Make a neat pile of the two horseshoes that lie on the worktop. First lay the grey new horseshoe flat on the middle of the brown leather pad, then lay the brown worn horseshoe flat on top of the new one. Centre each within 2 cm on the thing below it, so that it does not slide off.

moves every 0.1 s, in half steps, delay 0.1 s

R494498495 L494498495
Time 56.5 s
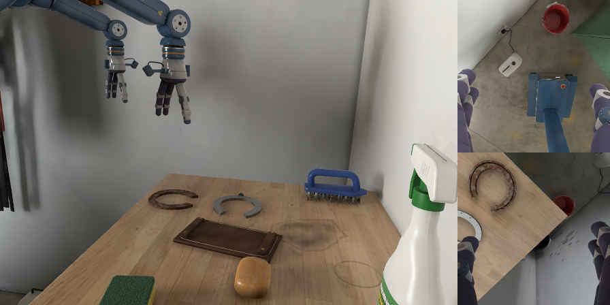C514 R464542499500600500441500581126t500425646i512574647m488574647e397458450 L398542590500600500559500419126t500575645i512426647m488426647e331458541

hold
hold
hold
hold
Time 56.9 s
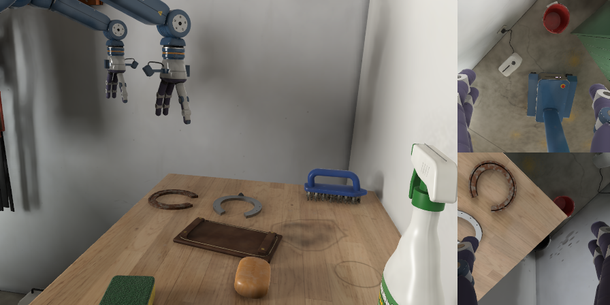C514 R465542500500600500441500581126t500425646i512574647m488574647e398459451 L398542591500600500559500419126t500575645i512426647m488426647e331459542

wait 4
R496498496t500501500i500499500m500499500
R501500490500506498500t500512500i500488500m500488500
R506502482500514498500
R515506471502526500500t500511499i500489499m500489499
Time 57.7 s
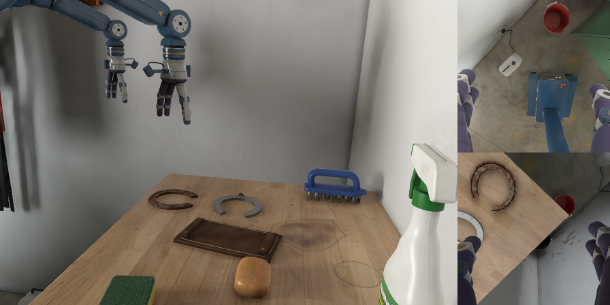C514 R466542498500600500445500584113t500434646i512564647m488564647e398459450 L398542591500600500559500419126t500575645i512426647m488426647e331459542

R524510460502538498500t500507499i500490499m500490499
R535516449500550498500t500506500i500489500m500489500
R542522440500558498500t500506500i500488500m500488500
R544528434502562498500t500506500i500488499m500488499
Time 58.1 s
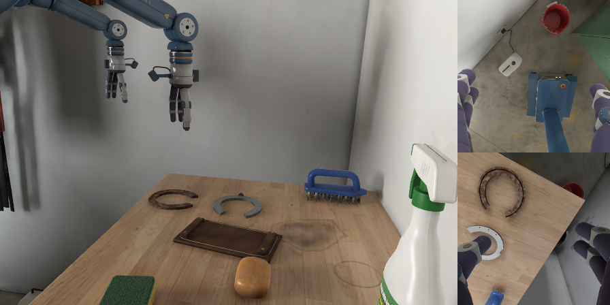C514 R474546489501600501477500597093t500442646i512552647m488552647e404461444 L398542591500600500559500419126t500575645i512426647m488426647e331459542

R547534430502564498500t500507500i500488495m500488495
R547540430500562498500t500508500i500488490m500488490
R545546428500564498500t500509500i500486485m500486485
R540550431500564498500t500509497i500488488m500488488
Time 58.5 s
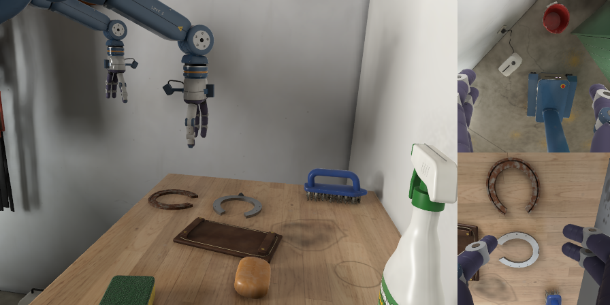C514 R485555475502600501524498597068t500451646i512536638m488536638e412468436 L398542591500600500559500419126t500575645i512426647m488426647e331459542

R538554433500564498500t500509493i500491493m500491493
R536560437500562498500t500509490i500497498m500497498
R530564440502562498500t500513487i500498500m500498500
R521566450502562498500t500511490i500499500m500499500
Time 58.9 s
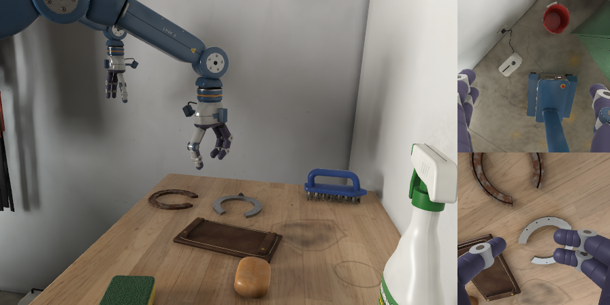C514 R494568463503600502565497576047t500464636i512528631m488528631e419478431 L398542591500600500559500419126t500575645i512426647m488426647e331459541

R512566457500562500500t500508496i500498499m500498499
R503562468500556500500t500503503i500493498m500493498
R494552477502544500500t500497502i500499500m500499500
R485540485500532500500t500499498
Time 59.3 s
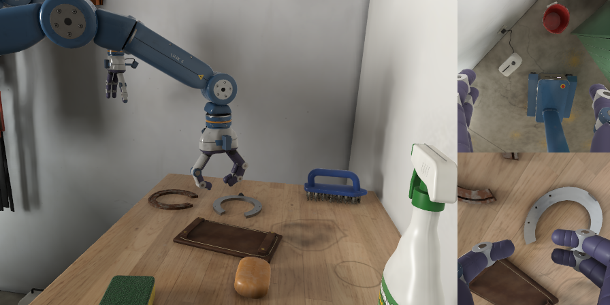C514 R499580457504600502590495544037t500470633i512524630m488524630e422488430 L398542591500600500559500419126t500575645i512426647m488426647e331459541

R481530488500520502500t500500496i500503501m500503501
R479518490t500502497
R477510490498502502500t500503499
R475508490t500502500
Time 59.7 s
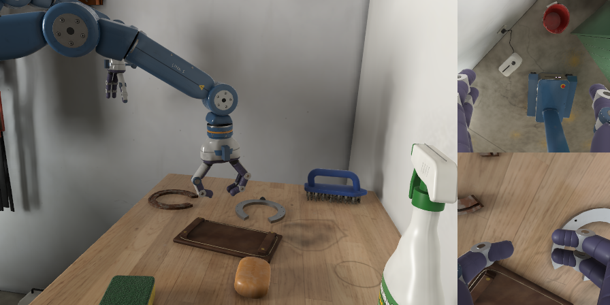C514 R500583457505600502593494536039t500471630i512527631m488527631e423490430 L398542591500600500559500419126t500575645i512426647m488426647e331459541

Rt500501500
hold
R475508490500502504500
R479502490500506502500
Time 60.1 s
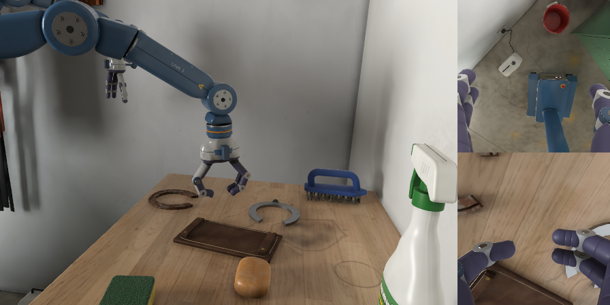C514 R500583457506600503593494536038t500472630i512527631m488527631e423490430 L398542591500600500559500419126t500575645i512426647m488426647e331459542

R483492490502514498500
R489482493509524493500
R498474496513536487500
R514470499518546484500
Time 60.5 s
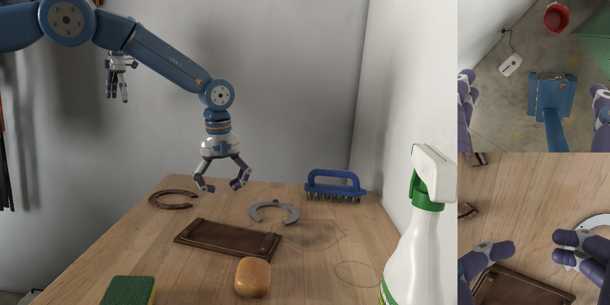C514 R502579458513599508597485519038t500472630i512527631m488527631e421483427 L398542591500600500559500419126t500575645i512426647m488426647e331459541

R526468504524554482500
R539472512528554482500
R549480517530554483500
R551492519531554487500
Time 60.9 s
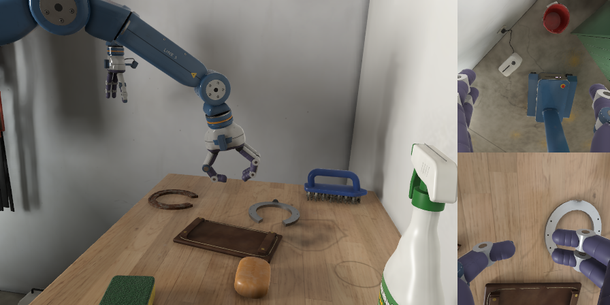C514 R511574462530594518594474477038t500472630i512527631m488527631e421481425 L398542591500600500559500419126t500575645i512426647m488426647e331459541

R548502521533554489500
R541512518535550489500
R533518513539548488500
R522522506537542489500
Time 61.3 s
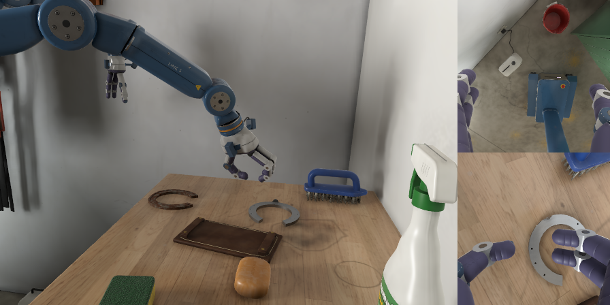C514 R523576468546585528576480438038t500472630i512527631m488527631e423488427 L398542591500600500559500419126t500575645i512426647m488426647e331459541

R510526499533536493500
R502520498523524494500
R494516495514514497500
hold
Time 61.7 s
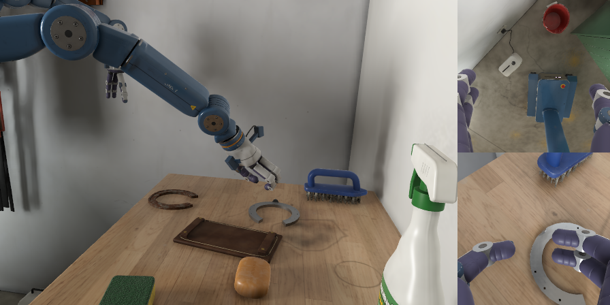C514 R527579469555577533561490421038t500472630i512527631m488527631e424492427 L398542591500600500559500419126t500575645i512426647m488426647e331459541

R487506493502502500500
hold
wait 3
R485504491
R483502490
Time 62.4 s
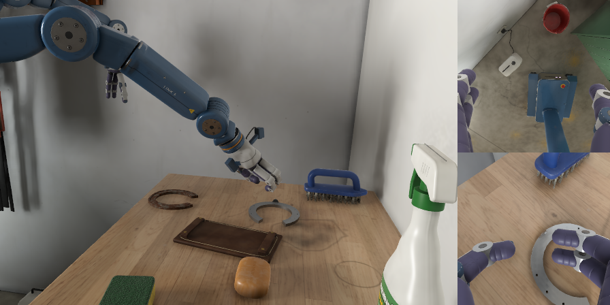C514 R527580469556576533560490421038t500472630i512527631m488527631e424492427 L398542591500600500559500419126t500575645i512426647m488426647e331459542

hold
hold
hold
R487512493
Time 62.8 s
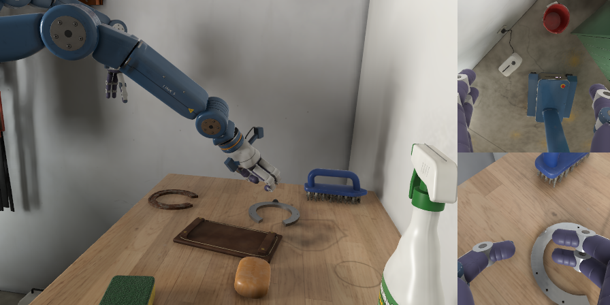C514 R527579469556576533560490421038t500472630i512527631m488527631e424492427 L398542591500600500559500419126t500575645i512426647m488426647e331459542

R487520491
R487528491
R487534491
R487534493
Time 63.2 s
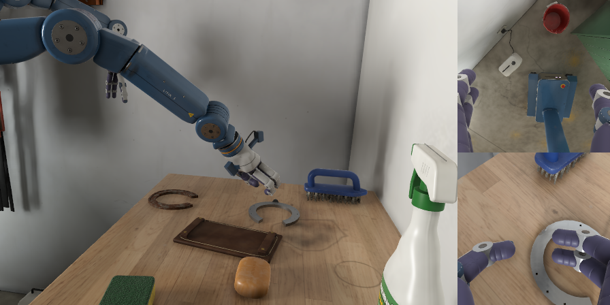C514 R527584468556576533560490421038t500472630i512527631m488527631e424496428 L398542591500600500559500419126t500575645i512426647m488426647e331459541

R487530493
R485526491
R483520490
R483516492
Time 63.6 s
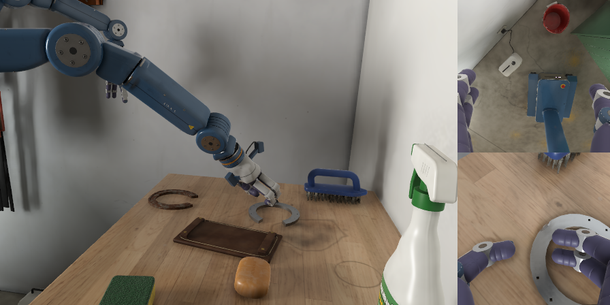C514 R527590468555577533560490421038t500472630i512527631m488527631e425501429 L398542591500600500559500419126t500575645i512426647m488426647e331459541

R485510493
hold
hold
hold
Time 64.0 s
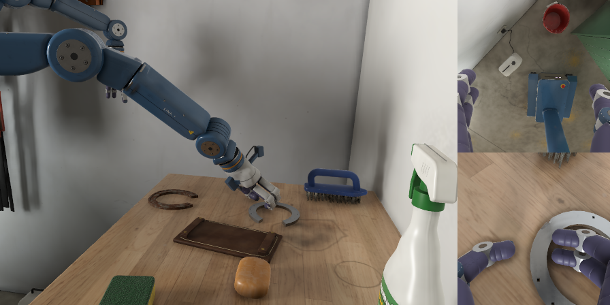C514 R528591468556576533560490421038t500472630i512527631m488527630e425502429 L398542591500600500559500419126t500575645i512426647m488426647e331459541

R481506490
R481508492
hold
Rm500501501
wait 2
R475508492500500504500
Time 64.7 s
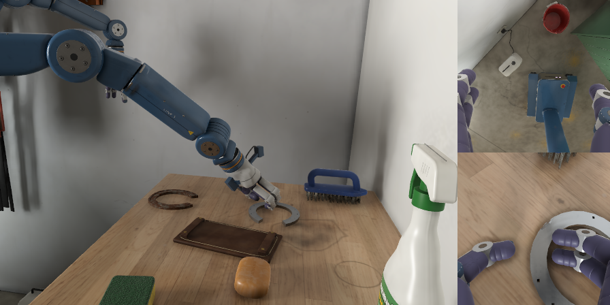C514 R528591468556576532560490421038t500472630i512527631m488527630e425502429 L398542591500600500559500419126t500575645i512426647m488426647e331459541

R467506491497498508500m500501501
R459508490495498510500
R457510488493500511500
R453510490491500515500
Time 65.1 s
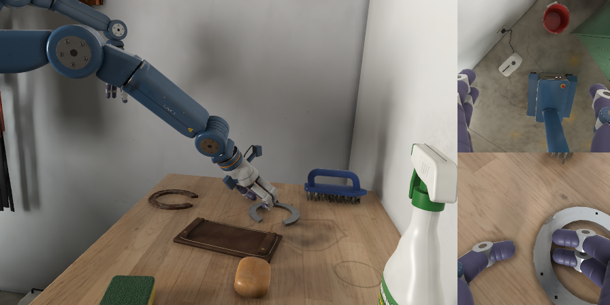C514 R525591468553579531561490421038t500472630i512527631m488528631e424498429 L398542591500600500559500419126t500575645i512426647m488426647e331459541

R449508491490498517500
R447508491490498517500
R447506489488500517500m500498500
R447506489486500517500
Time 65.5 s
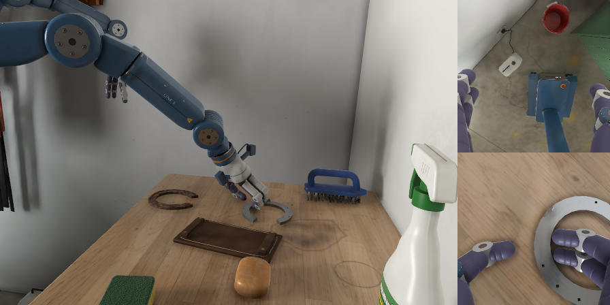C514 R517591468545586526563491423039t500472630i512527631m488529631e423493430 L398542591500600500559500419126t500575645i512426647m488426647e331459541

R449504491488500517500
R451504491488500519500m500498499
R451504491488500517500
R453504492489500515500m500498499
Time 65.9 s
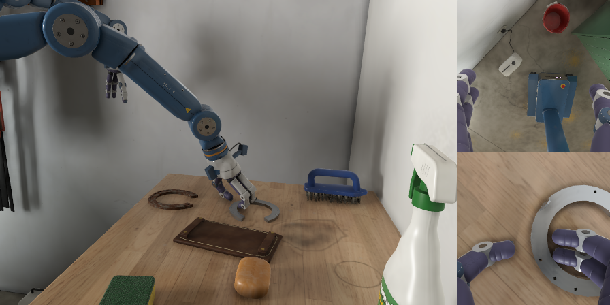C514 R509592467534592519564492424038t500472630i512527631m488528631e422489431 L398542591500600500559500419126t500575645i512426647m488426647e331459541

R457502492491500515500
R461502490491500513500
R469500491491500511500
R483492492
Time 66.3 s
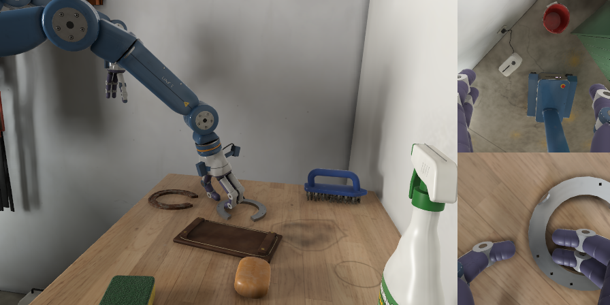C514 R501592467525596512565493425037t500472629i512527631m488527630e421487432 L398542591500600500559500419126t500575645i512426647m488426647e331459541

R495480493
R499468494
R497462494500500500500m500501500
R495464491498496500500
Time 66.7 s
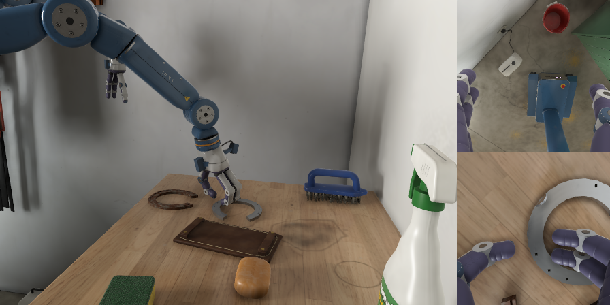C514 R500589467523597511566493425037t500472630i512527631m488526630e421484432 L398542591500600500559500419126t500575645i512426647m488426647e331459542

R495470488496490502500
R496472482492478501500
R494474475488466503500
R491474469486456505500
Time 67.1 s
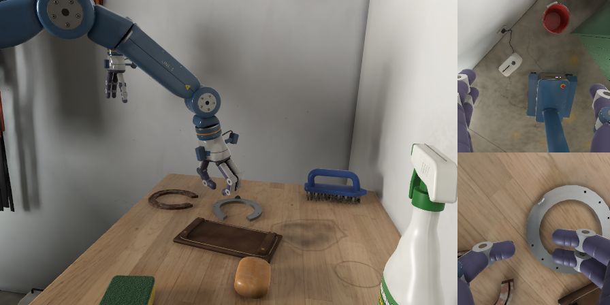C514 R500583465520597510575491434038t500472630i512527631m488527630e420481430 L398542591500600500559500419126t500575645i512426647m488426647e331459542

R489476463486446505500
R486482459485442507500
R486490459485442507500
R485500463485442509500
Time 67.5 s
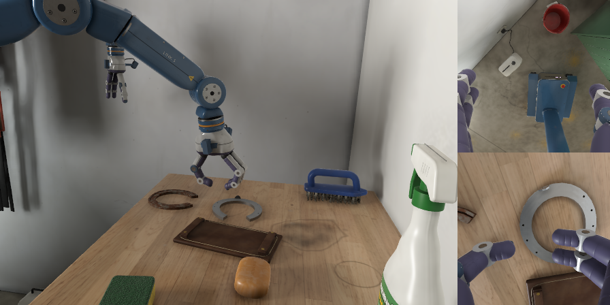C514 R499578459513599507595490471038t500472630i512527631m488527630e421481427 L398542591500600500559500419126t500575645i512426647m488426647e331459542

R485510466485442509500
R482516474489448509500
R482518480491458509500
R481518486493472507500
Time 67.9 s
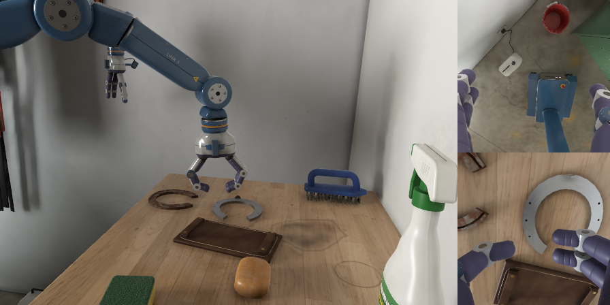C514 R498580454505600502599494512038t500472630i512527631m488527630e422485427 L398542591500600500559500419126t500575645i512426647m488426647e331459542

R481514490495484506500
R481510490
hold
R481504490500500502500
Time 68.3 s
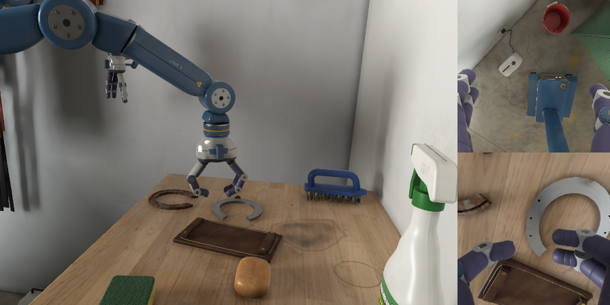C514 R498582454503600501597497523038t500472630i512527631m488527630e422487428 L398542591500600500559500419126t500575645i512426647m488426647e331459541

hold
hold
hold
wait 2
R485504491
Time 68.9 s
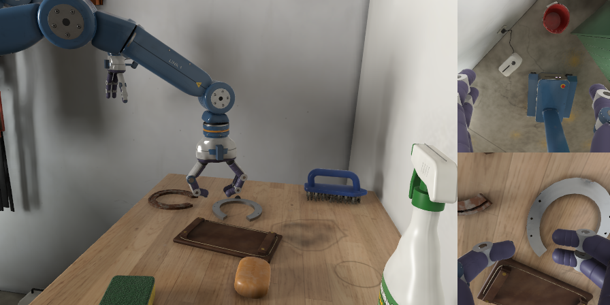C514 R497582454503600501597497523038t500472630i512527631m488527630e422487428 L398542591500600500559500419126t500575645i512426647m488426647e331459542

hold
hold
hold
R481516492498504504500
R480530494498506504500
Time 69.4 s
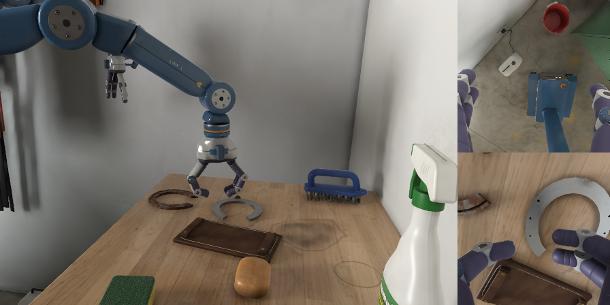C514 R498582454503600501597497523038t500472630i512527631m488527630e423488428 L398542591500600500559500419126t500575645i512426647m488426647e331459542

R478542496498506504500
R478544496498506504500
R476540494
R475532490
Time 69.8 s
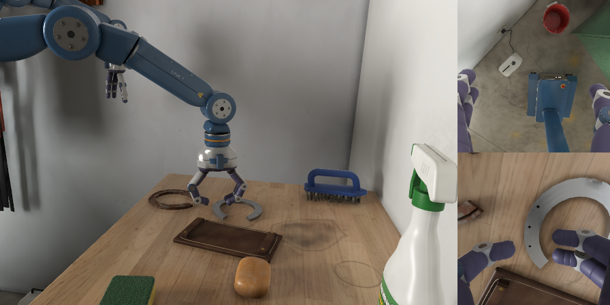C514 R498591455502600500598498519038t500472630i512527631m488527630e423494431 L398542591500600500559500419126t500575645i512426647m488426647e331459541

R473522489500502504500
R473518489
hold
hold
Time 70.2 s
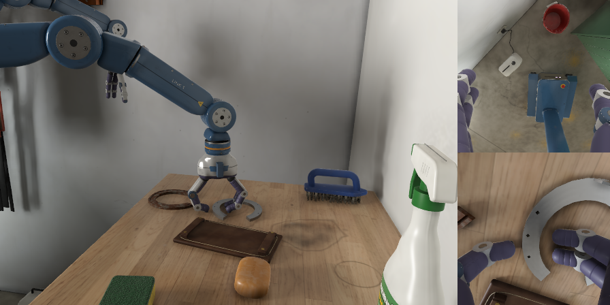C514 R498593455502600501598498518038t500472630i512527631m488527630e424496431 L398542591500600500559500419126t500575645i512426647m488426647e331459541

hold
R471510487t500505500i500495500m500495500
hold
Rt500505500i500495500
Rt500503500i500495500m500495500
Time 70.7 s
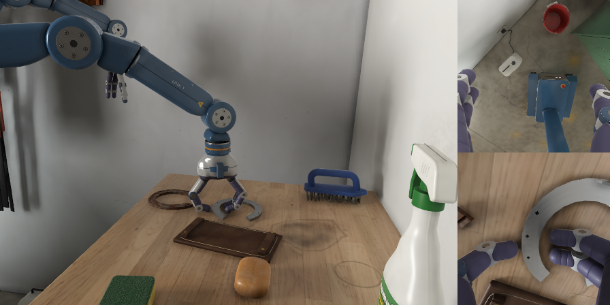C514 R498593455503600501598497518029t500476630i512522631m488523630e424496431 L398542591500600500559500419126t500575645i512426647m488426647e331459542

Rt500502500i500495500m500496500
Rt500502500i500495500m500496500
Rt500503500i500495500m500496500
Rt500504500i500495500m500496500
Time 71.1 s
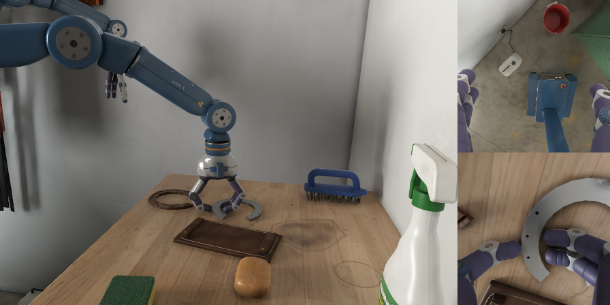C514 R498593455503600501598497518022t500479630i512517631m488519630e424496431 L398542591500600500559500419126t500575645i512426647m488426647e331459542

Rt500504500i500495500m500496501
Rt500499500i500495500m500496501
Ri500500499m500495500
Ri500501499m500495499
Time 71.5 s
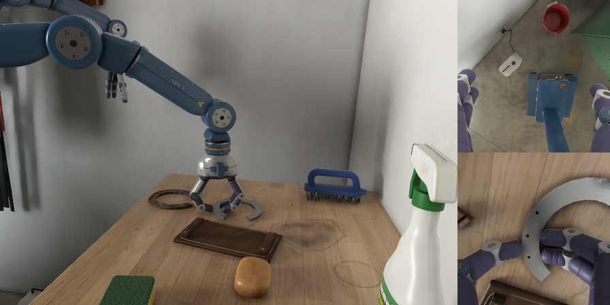C514 R498593455503600501598497518018t500479630i512514631m488514631e424496431 L398542591500600500559500419126t500575645i512426647m488426647e331459542

Rm500494499
Rt500505498i500496499m500498499
Rt500512494i500491496m500493496
Rt500518490i500486493m500489493
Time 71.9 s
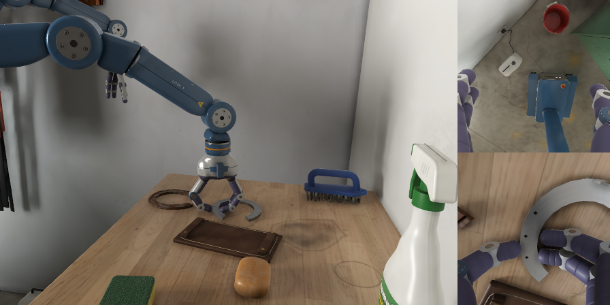C514 R498593455503600501598497518016t500480629i512513630m488512631e424496431 L398542591500600500559500419126t500575645i512426647m488426647e331459542

Rt500518490i500486493m500487492
Rm500486491
Rt500518489i500485492
Rm500485491
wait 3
R471512487
hold
hold
R469510487
R471508487
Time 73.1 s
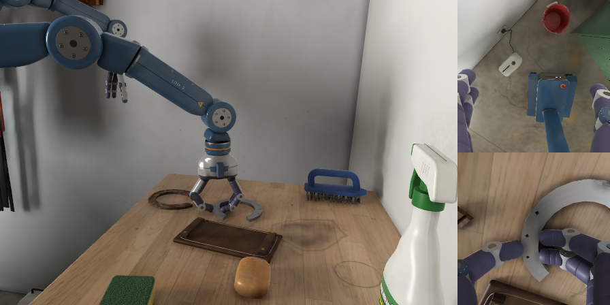C514 R498593455503600501598497518015t500481629i512514630m488512631e424496431 L398542591500600500559500419126t500575645i512426647m488426647e331459542

R473504487
R473500489
R471496489
R471492489
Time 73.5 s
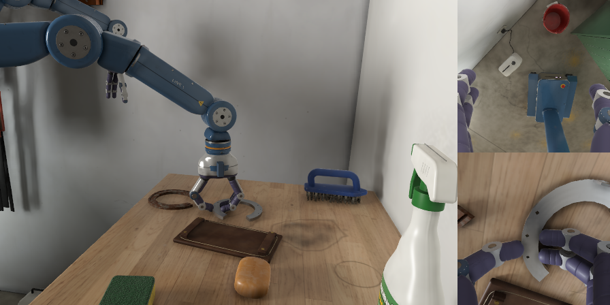C514 R498592455502600501598498518015t500481629i512514631m488512631e424495430 L398542591500600500559500419126t500575645i512426647m488426647e331459542

R473488489498502502500
R475482488498500502500t500517491i500483490m500484490
R479472484498498502500
R482466478500494502500
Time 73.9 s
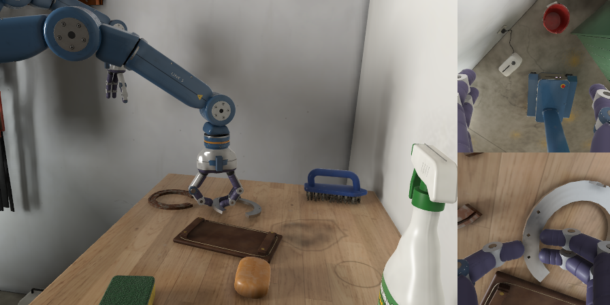C514 R498587455503600500598497519015t500482629i512515632m488513632e423490429 L398542591500600500559500419126t500575645i512426647m488426647e331459541

R485462466500488500500
R489458449498482500500
R494458431498476500500i500482488m500484489
R496464417500470500500
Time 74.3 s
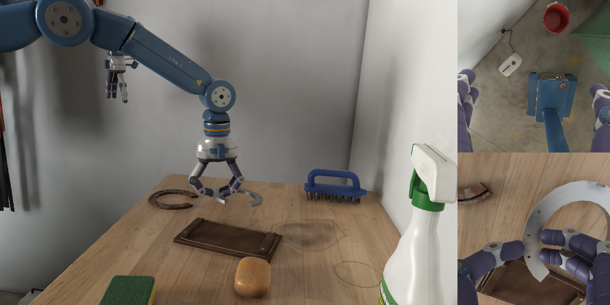C514 R498579448503600501595497529015t500482629i512514632m488513632e422483422 L398542591500600500559500419126t500575645i512426647m488426647e331459541

R494472407500466500500
R495478403498466500500
R495486403498466500500
R494490407498464500500
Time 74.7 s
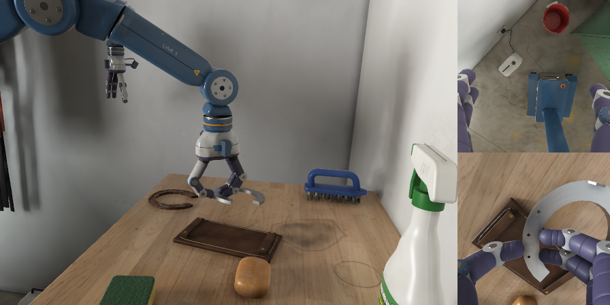C514 R499574430502600502585497553015t500482629i512514632m488513632e422481408 L398542590500600500559500419126t500575645i512426647m488426647e331459542

R494496413498464498500
R493502423498468498500
R492508437500474500500
R490512451500480500500
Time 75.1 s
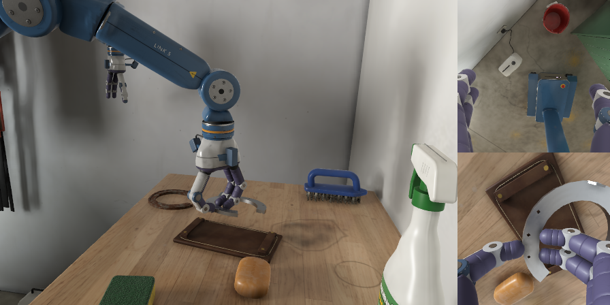C514 R499575414502600503568497573015t500482629i512514632m488513632e421483398 L398542590500600500559500419126t500575645i512426647m488426647e331459542

R491512467498486500500
R490510479498492498500t500516492i500482487
R489504489
hold
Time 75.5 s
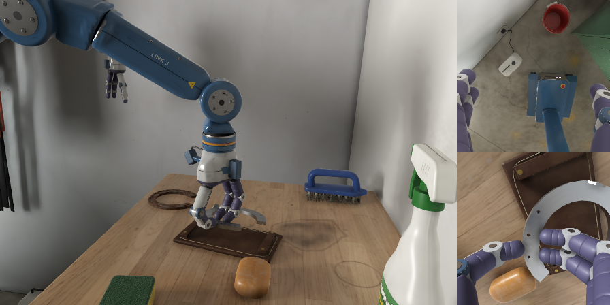C514 R500579409502600503560496580015t500482630i512514632m488513632e422485397 L398542591500600500559500419126t500575645i512426647m488426647e331459542

hold
hold
hold
R490492495
R490490495
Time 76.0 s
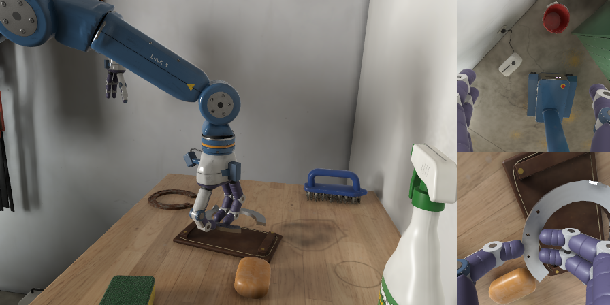C514 R500579409502600503560496580015t500481630i512514632m488512632e422485397 L398542591500600500559500419126t500575645i512426647m488426647e331459542

R489490493500500500500
hold
hold
hold
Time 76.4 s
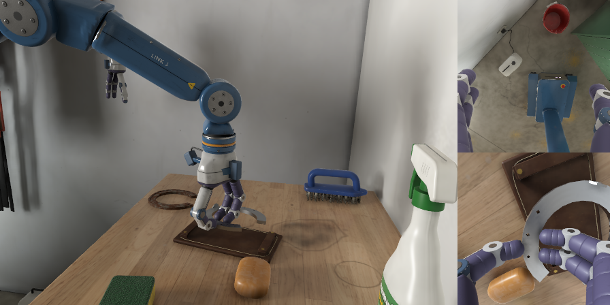C514 R500579409502600503560496580015t500481630i512514632m488512632e422485397 L398542591500600500559500419126t500575645i512426647m488426647e331459541

R487508493i500482486
R487522493
R486530495
R486530495
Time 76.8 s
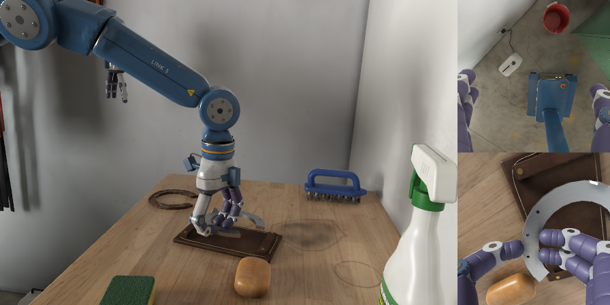C514 R500584409502600503560496580015t500481630i512514631m488512632e423488398 L398542591500600500559500419126t500575645i512426647m488426647e331459542

R485526493
R487518493
R489510493
R491504493
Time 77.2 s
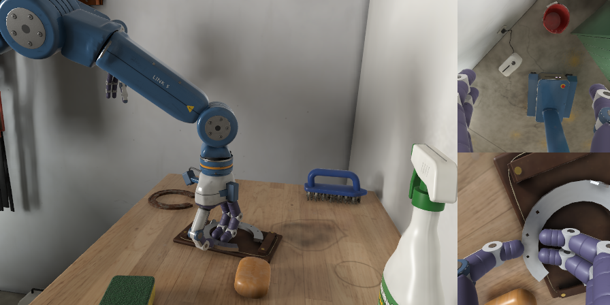C514 R499590409502600503560496580015t500481631i512513631m488512632e424491399 L398542591500600500559500419126t500575645i512426647m488426647e331459542

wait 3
R489496491t500513493i500487491m500489492
Rt500505498i500495498m500496498
Rt500499500i500501500m500501500
Rt500496500i500503500m500503500
Rt500494500i500505500m500505500
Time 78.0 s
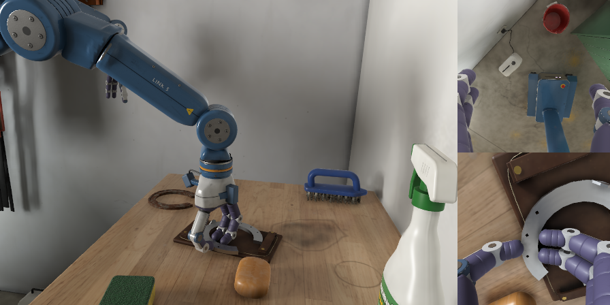C514 R499590409502600503560496580016t500480631i512514631m488512632e424491399 L398542591500600500559500419126t500575645i512426647m488426647e331459541

R491496493t500487500i500515500m500516499
R491496493t500492500i500512500
Rt500496500m500510499
Rt500501500i500503500
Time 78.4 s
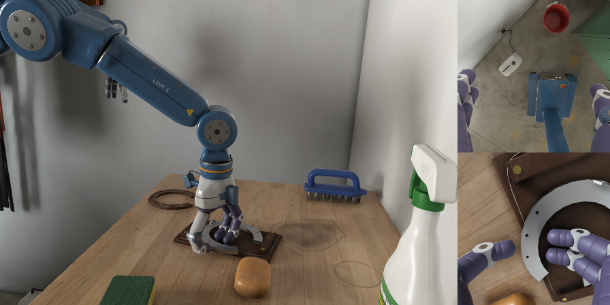C514 R499591409502600503560496580039t500470631i512526631m488526631e424491399 L398542591500600500559500419126t500575645i512426647m488426647e331459541

R489486491t500502499
R491476491
R491468491
R488460495498500500500
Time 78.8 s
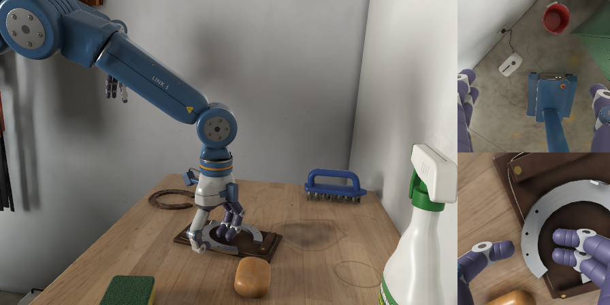C514 R499588409502600504560496580038t500472630i512527631m488527631e423489399 L398542591500600500559500419126t500575645i512426647m488426647e331459541

R480454504
R470452517498498500500
R456456538498494500500
R444462561498488502500
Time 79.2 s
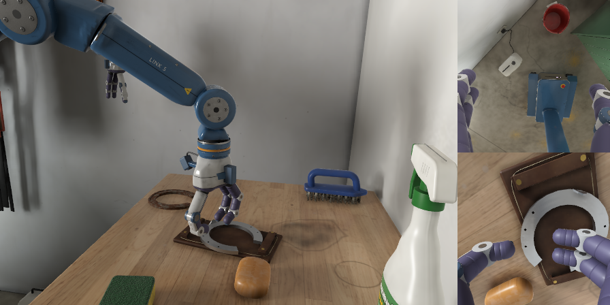C514 R496580414502600503558496582038t500472630i512527631m488527631e420480396 L398542590500600500559500419126t500575645i512426647m488426647e331459541

R435472574498484502500
R430482582500480502500
R430490586500478500500
R430498586500478500500
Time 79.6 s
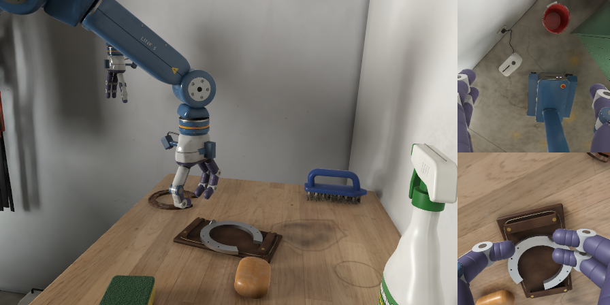C514 R484575432502600503546497589038t500472630i512527631m488527631e416470401 L398542591500600500559500419126t500575645i512426647m488426647e331459541

R432508582500478502500
R436516581502478502500
R445526569502482500500
R459530550502486500500
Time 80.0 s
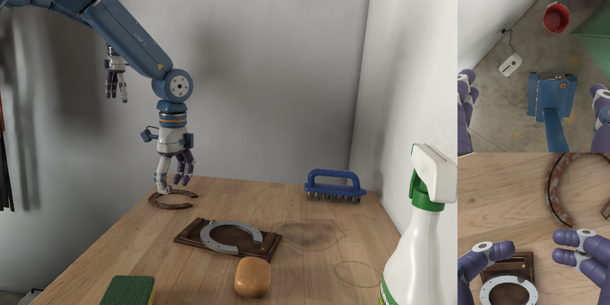C514 R471577451501600503531497595038t500472630i512527631m488527631e414464415 L398542591500600500559500419126t500575645i512426647m488426647e331459541

R473530530502490500500
R485526511502494500500
R494514499
R497504494500500500500
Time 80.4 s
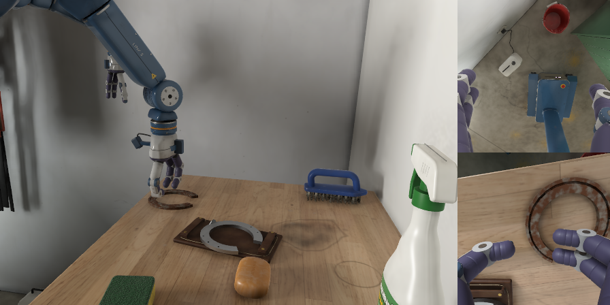C514 R466584458501600504524496597038t500472630i512527631m488527631e414466421 L398542591500600500559500419126t500575645i512426647m488426647e331459541

hold
hold
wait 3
R497496490
hold
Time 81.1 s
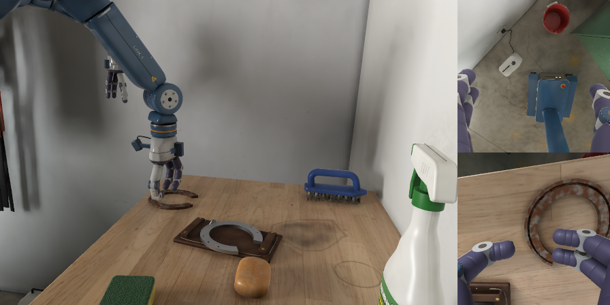C514 R466584458501600504524496597038t500472630i512527631m488527631e414466421 L398542591500600500559500419126t500575645i512426647m488426647e331459541

hold
hold
R497508494498498500500
R496520496498496500500
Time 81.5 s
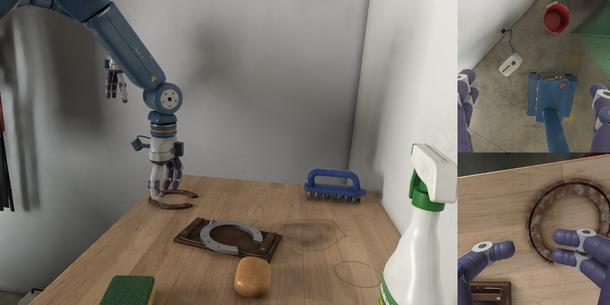C514 R466584457501600504524496597038t500472630i512527631m488527631e415467421 L398542591500600500559500419126t500575645i512426647m488426647e331459541

R496528496500496500500
R496530496500494500500
R496524496
R495518493
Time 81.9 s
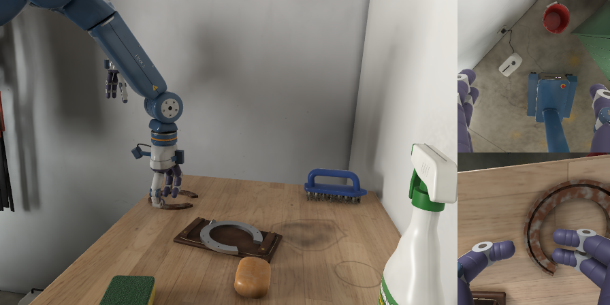C514 R466590458500600504519496598038t500472630i512527631m488527631e416471424 L398542591500600500559500419126t500575645i512426647m488426647e331459542

R495510493
R497506494
R499502494
hold
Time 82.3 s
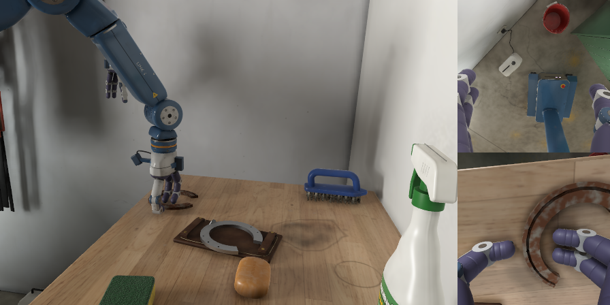C514 R466593458500600504519496598038t500472629i512527631m488527631e417472425 L398542591500600500559500419126t500575645i512426647m488426647e331459541

hold
Rt500505500i500495500m500495500
hold
Ri500495500m500495500
Ri500495500m500495500
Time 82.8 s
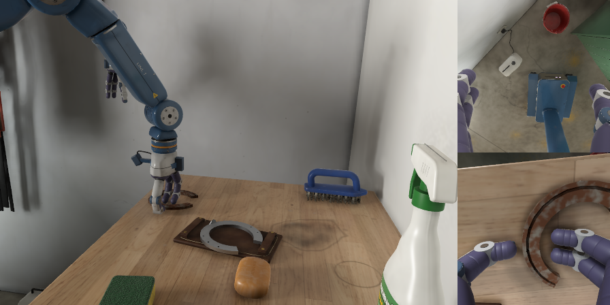C514 R466593458500600504519496598031t500476629i512524631m488523631e417472425 L398542591500600500559500419126t500575645i512426647m488426647e331459541

Rt500502501i500495500m500495500
Ri500495500m500495500
Rt500503500i500495500m500495500
Rt500503500i500495500m500495500
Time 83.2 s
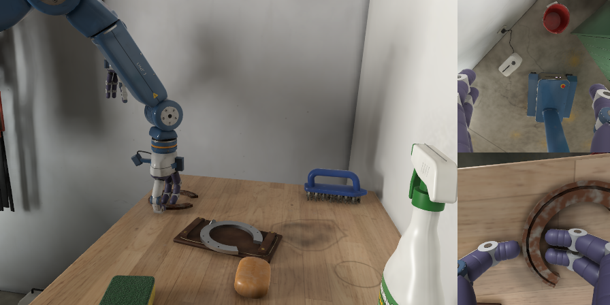C514 R466593458500600504519496598024t500477629i512518631m488518631e417472425 L398542591500600500559500419126t500575645i512426647m488426647e331459541

Rt500504500i500495500m500495500
Rt500504500i500495500m500495500
Rt500502499i500498499m500498499
Rt500509495i500493496m500493496
Rt500515491i500488492m500488492
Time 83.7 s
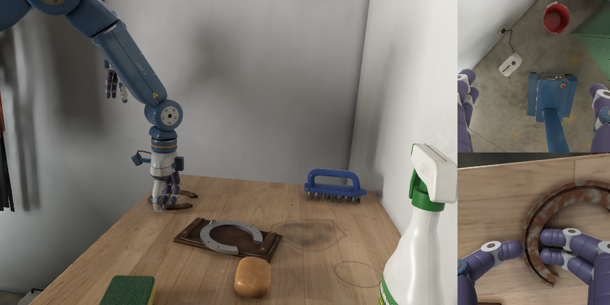C514 R466593458500600504519496598017t500480629i512515631m488514631e417472425 L398542591500600500559500419126t500575645i512426647m488426647e331459541

Rt500516490i500487492m500487492
Rt500517490i500485492m500485492
hold
Rt500517490
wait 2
R497496492
hold
R497492494
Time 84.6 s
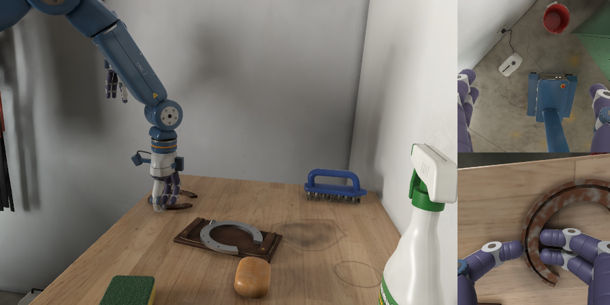C514 R466593458500600504519496598016t500481629i512514631m488514631e417472425 L398542591500600500559500419126t500575645i512426647m488426647e331459542

R497488494
R497484494
R497482494
R497476492
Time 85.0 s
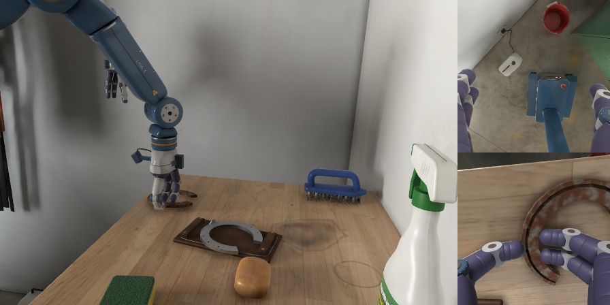C514 R466591458500600504519496598016t500481629i512514631m488514632e416470424 L398542591500600500559500419126t500575645i512426647m488426647e331459542

R497470492
R499464488500504500500
R504458478500508500500
R516454461500514500500i500484490m500484490
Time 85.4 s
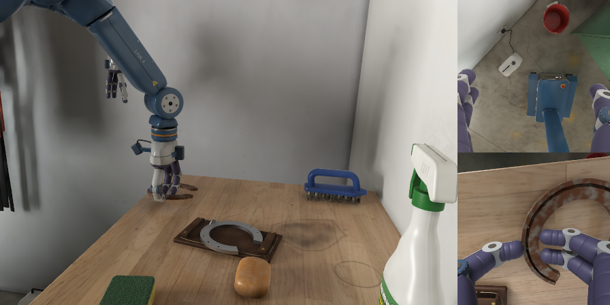C514 R467584457501600504522496598016t500481629i512514632m488514632e415467420 L398542591500600500559500419126t500575645i512426647m488426647e331459541

R527456444500520500500
R539462427498528500500
R546466416498534500500
R548474410498538500500
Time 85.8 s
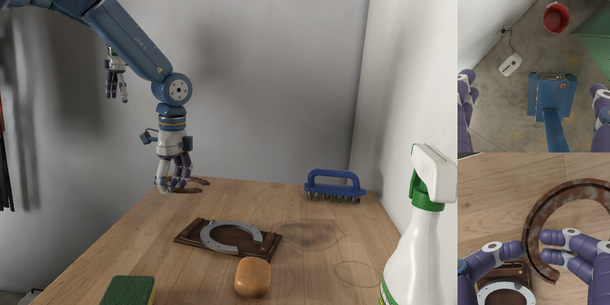C514 R477576442501600504543496590016t500481629i512514631m488514632e415467407 L398542591500600500559500419126t500575645i512426647m488426647e331459542

R549480408498538500500
R549486406498540500500
R547492408498540498500
R544498414498538498500
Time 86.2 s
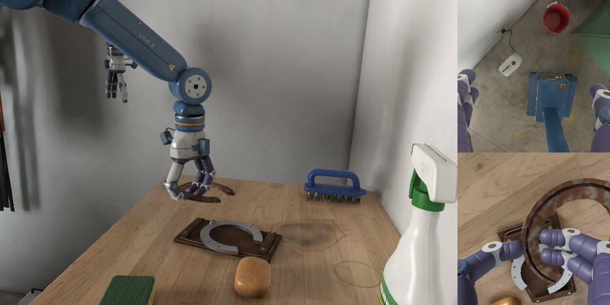C514 R487574426501600503564497577016t500481629i512514631m488514632e417473397 L398542591500600500559500419126t500575645i512426647m488426647e331459542

R542502419498536500500
R532508435498532500500
R521512450498526498500
R509512467498518498500
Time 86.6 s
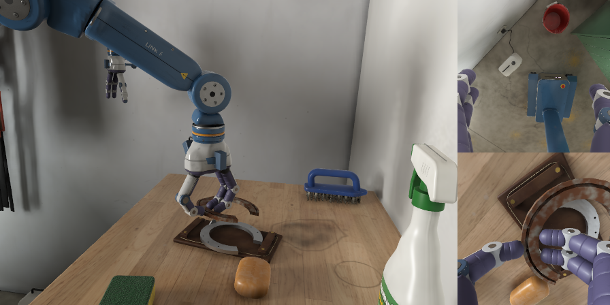C514 R496577413502600503580497560016t500481629i512514631m488514632e420481395 L398542591500600500559500419126t500575645i512426647m488426647e331459542

R500510478498510498500
R493504487
R491498491
hold
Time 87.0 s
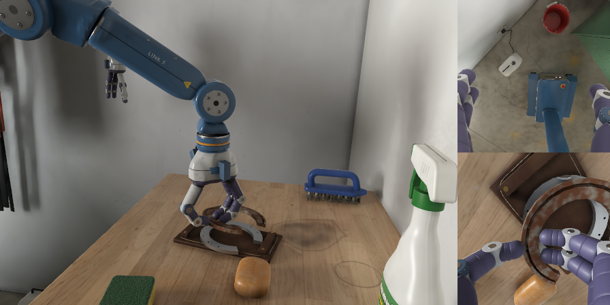C514 R498579411502600502582497557016t500481629i512514631m488514632e421483396 L398542591500600500559500419126t500575645i512426647m488426647e331459542

hold
hold
hold
Rt500516491
R489494493
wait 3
R491504493500504500500
R491514491
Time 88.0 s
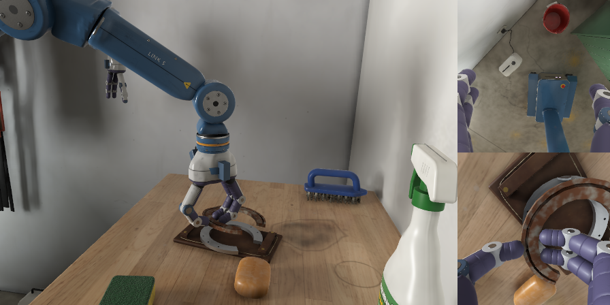C514 R497580411502600502582497557016t500481629i512514631m488514632e421483396 L398542591500600500559500419126t500575645i512426647m488426647e331459541

R491522491500504498500
R491524491500504498500
R489520491
R489514491
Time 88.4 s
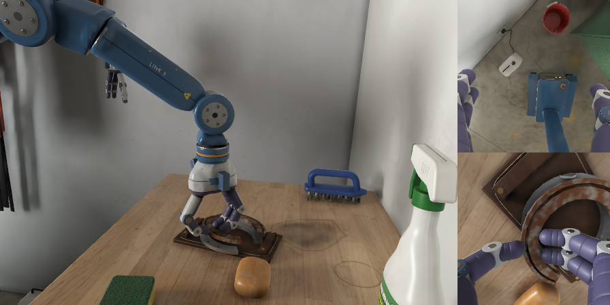C514 R498586411503600502583497555016t500481629i512514631m488514632e422486398 L398542591500600500559500419126t500575645i512426647m488426647e331459542

R491506493
R491502493
hold
hold
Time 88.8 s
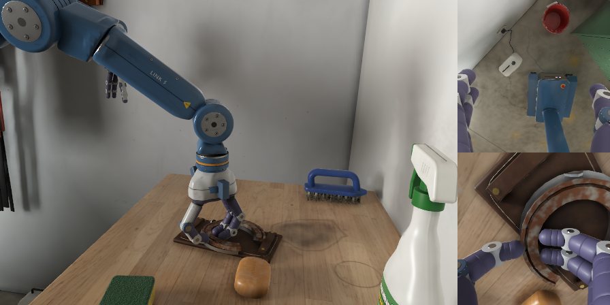C514 R498588411503600502583496555016t500481630i512514631m488514631e423488398 L398542591500600500559500419126t500575645i512426647m488426647e331459542

hold
R489494491t500513493i500488493m500488493
Rt500505498i500496498m500496498
Rt500499500i500501500m500501500
R491494491t500497500i500503500m500503500
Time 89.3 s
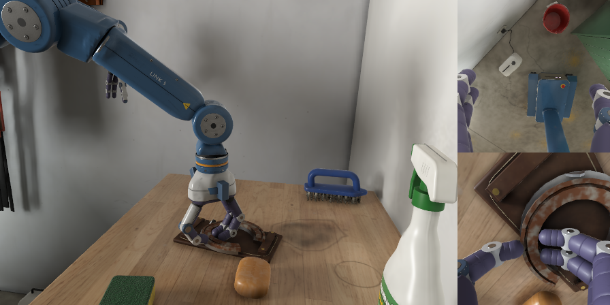C514 R497588411503600503583496555017t500480630i512514632m488515631e423487398 L398542591500600500559500419126t500575645i512426647m488426647e331459541

Rt500494500i500506500m500505500
Rt500485500i500517499m500516499
Rt500489500i500514499m500514499
Rt500494500i500510499m500510499
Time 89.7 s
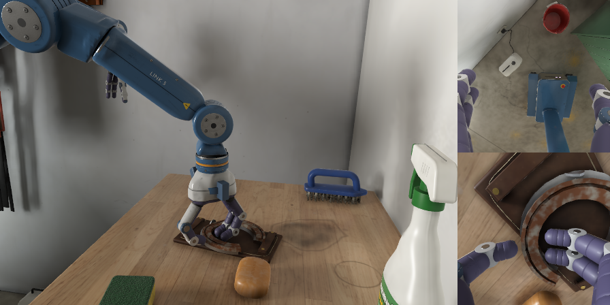C514 R498589411503600503583496555042t500468630i512528631m488528630e423488398 L398542591500600500559500419126t500575645i512426647m488426647e331459541

Rt500500501m500503500
R491486491t500502500
R491478491
R489468491
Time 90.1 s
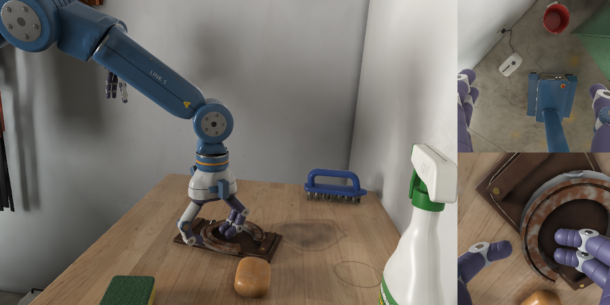C514 R498587411503600503583496555043t500469630i512529631m488529630e422487398 L398542591500600500559500419126t500575645i512426647m488426647e331459541

R489460493
R485446493498502502500
R479432492
R461420490
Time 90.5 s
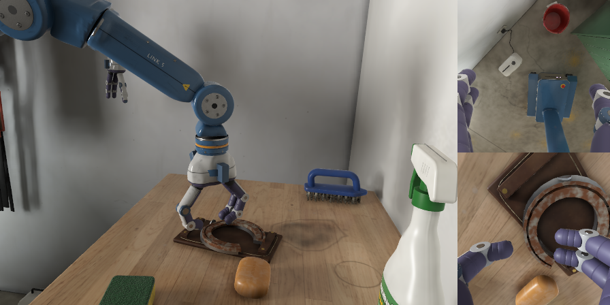C514 R497577411503600502583497555042t500470630i512529631m488529631e419481394 L398542591500600500559500419126t500575645i512426647m488426647e331459542

R441412491498502502500
R429422489
R425440489498502504500
R437460490
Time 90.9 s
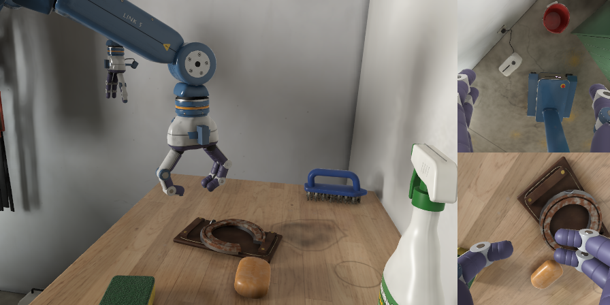C514 R485561412503600502583497555042t500470630i512529631m488529631e409471379 L398542590500600500559500419126t500575645i512426647m488426647e331459542

R455474490
R471488489
hold
hold
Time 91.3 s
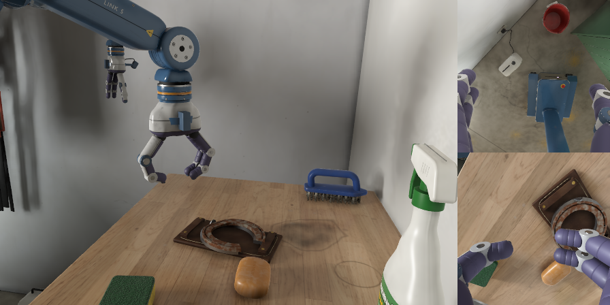C514 R480558411502600501583498555042t500470630i512529631m488529631e406471374 L398542591500600500559500419126t500575645i512426647m488426647e331459542

R489496491
hold
hold
hold
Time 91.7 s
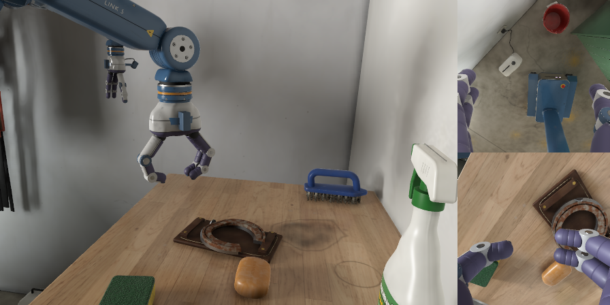C514 R480558412502600501583498555042t500470630i512529631m488529631e406471374 L398542591500600500559500419126t500575645i512426647m488426647e331459541

hold
hold
hold
hold
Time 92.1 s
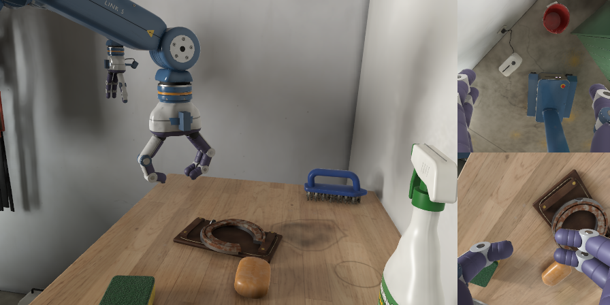C514 R480558412502600501583498555042t500470630i512529631m488529631e407471374 L398542591500600500559500419126t500575645i512426647m488426647e331459541

hold
hold
hold
hold
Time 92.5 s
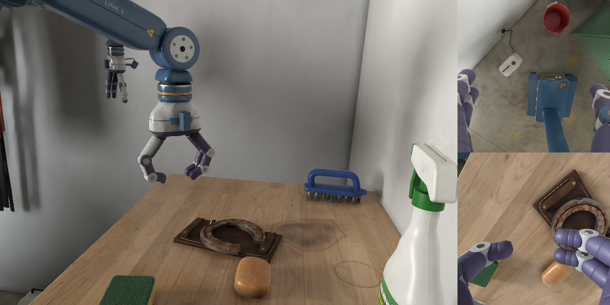C514 R480558412502600501583498555042t500470630i512529631m488529631e407471374 L398542591500600500559500419126t500575645i512426647m488426647e331459541

done
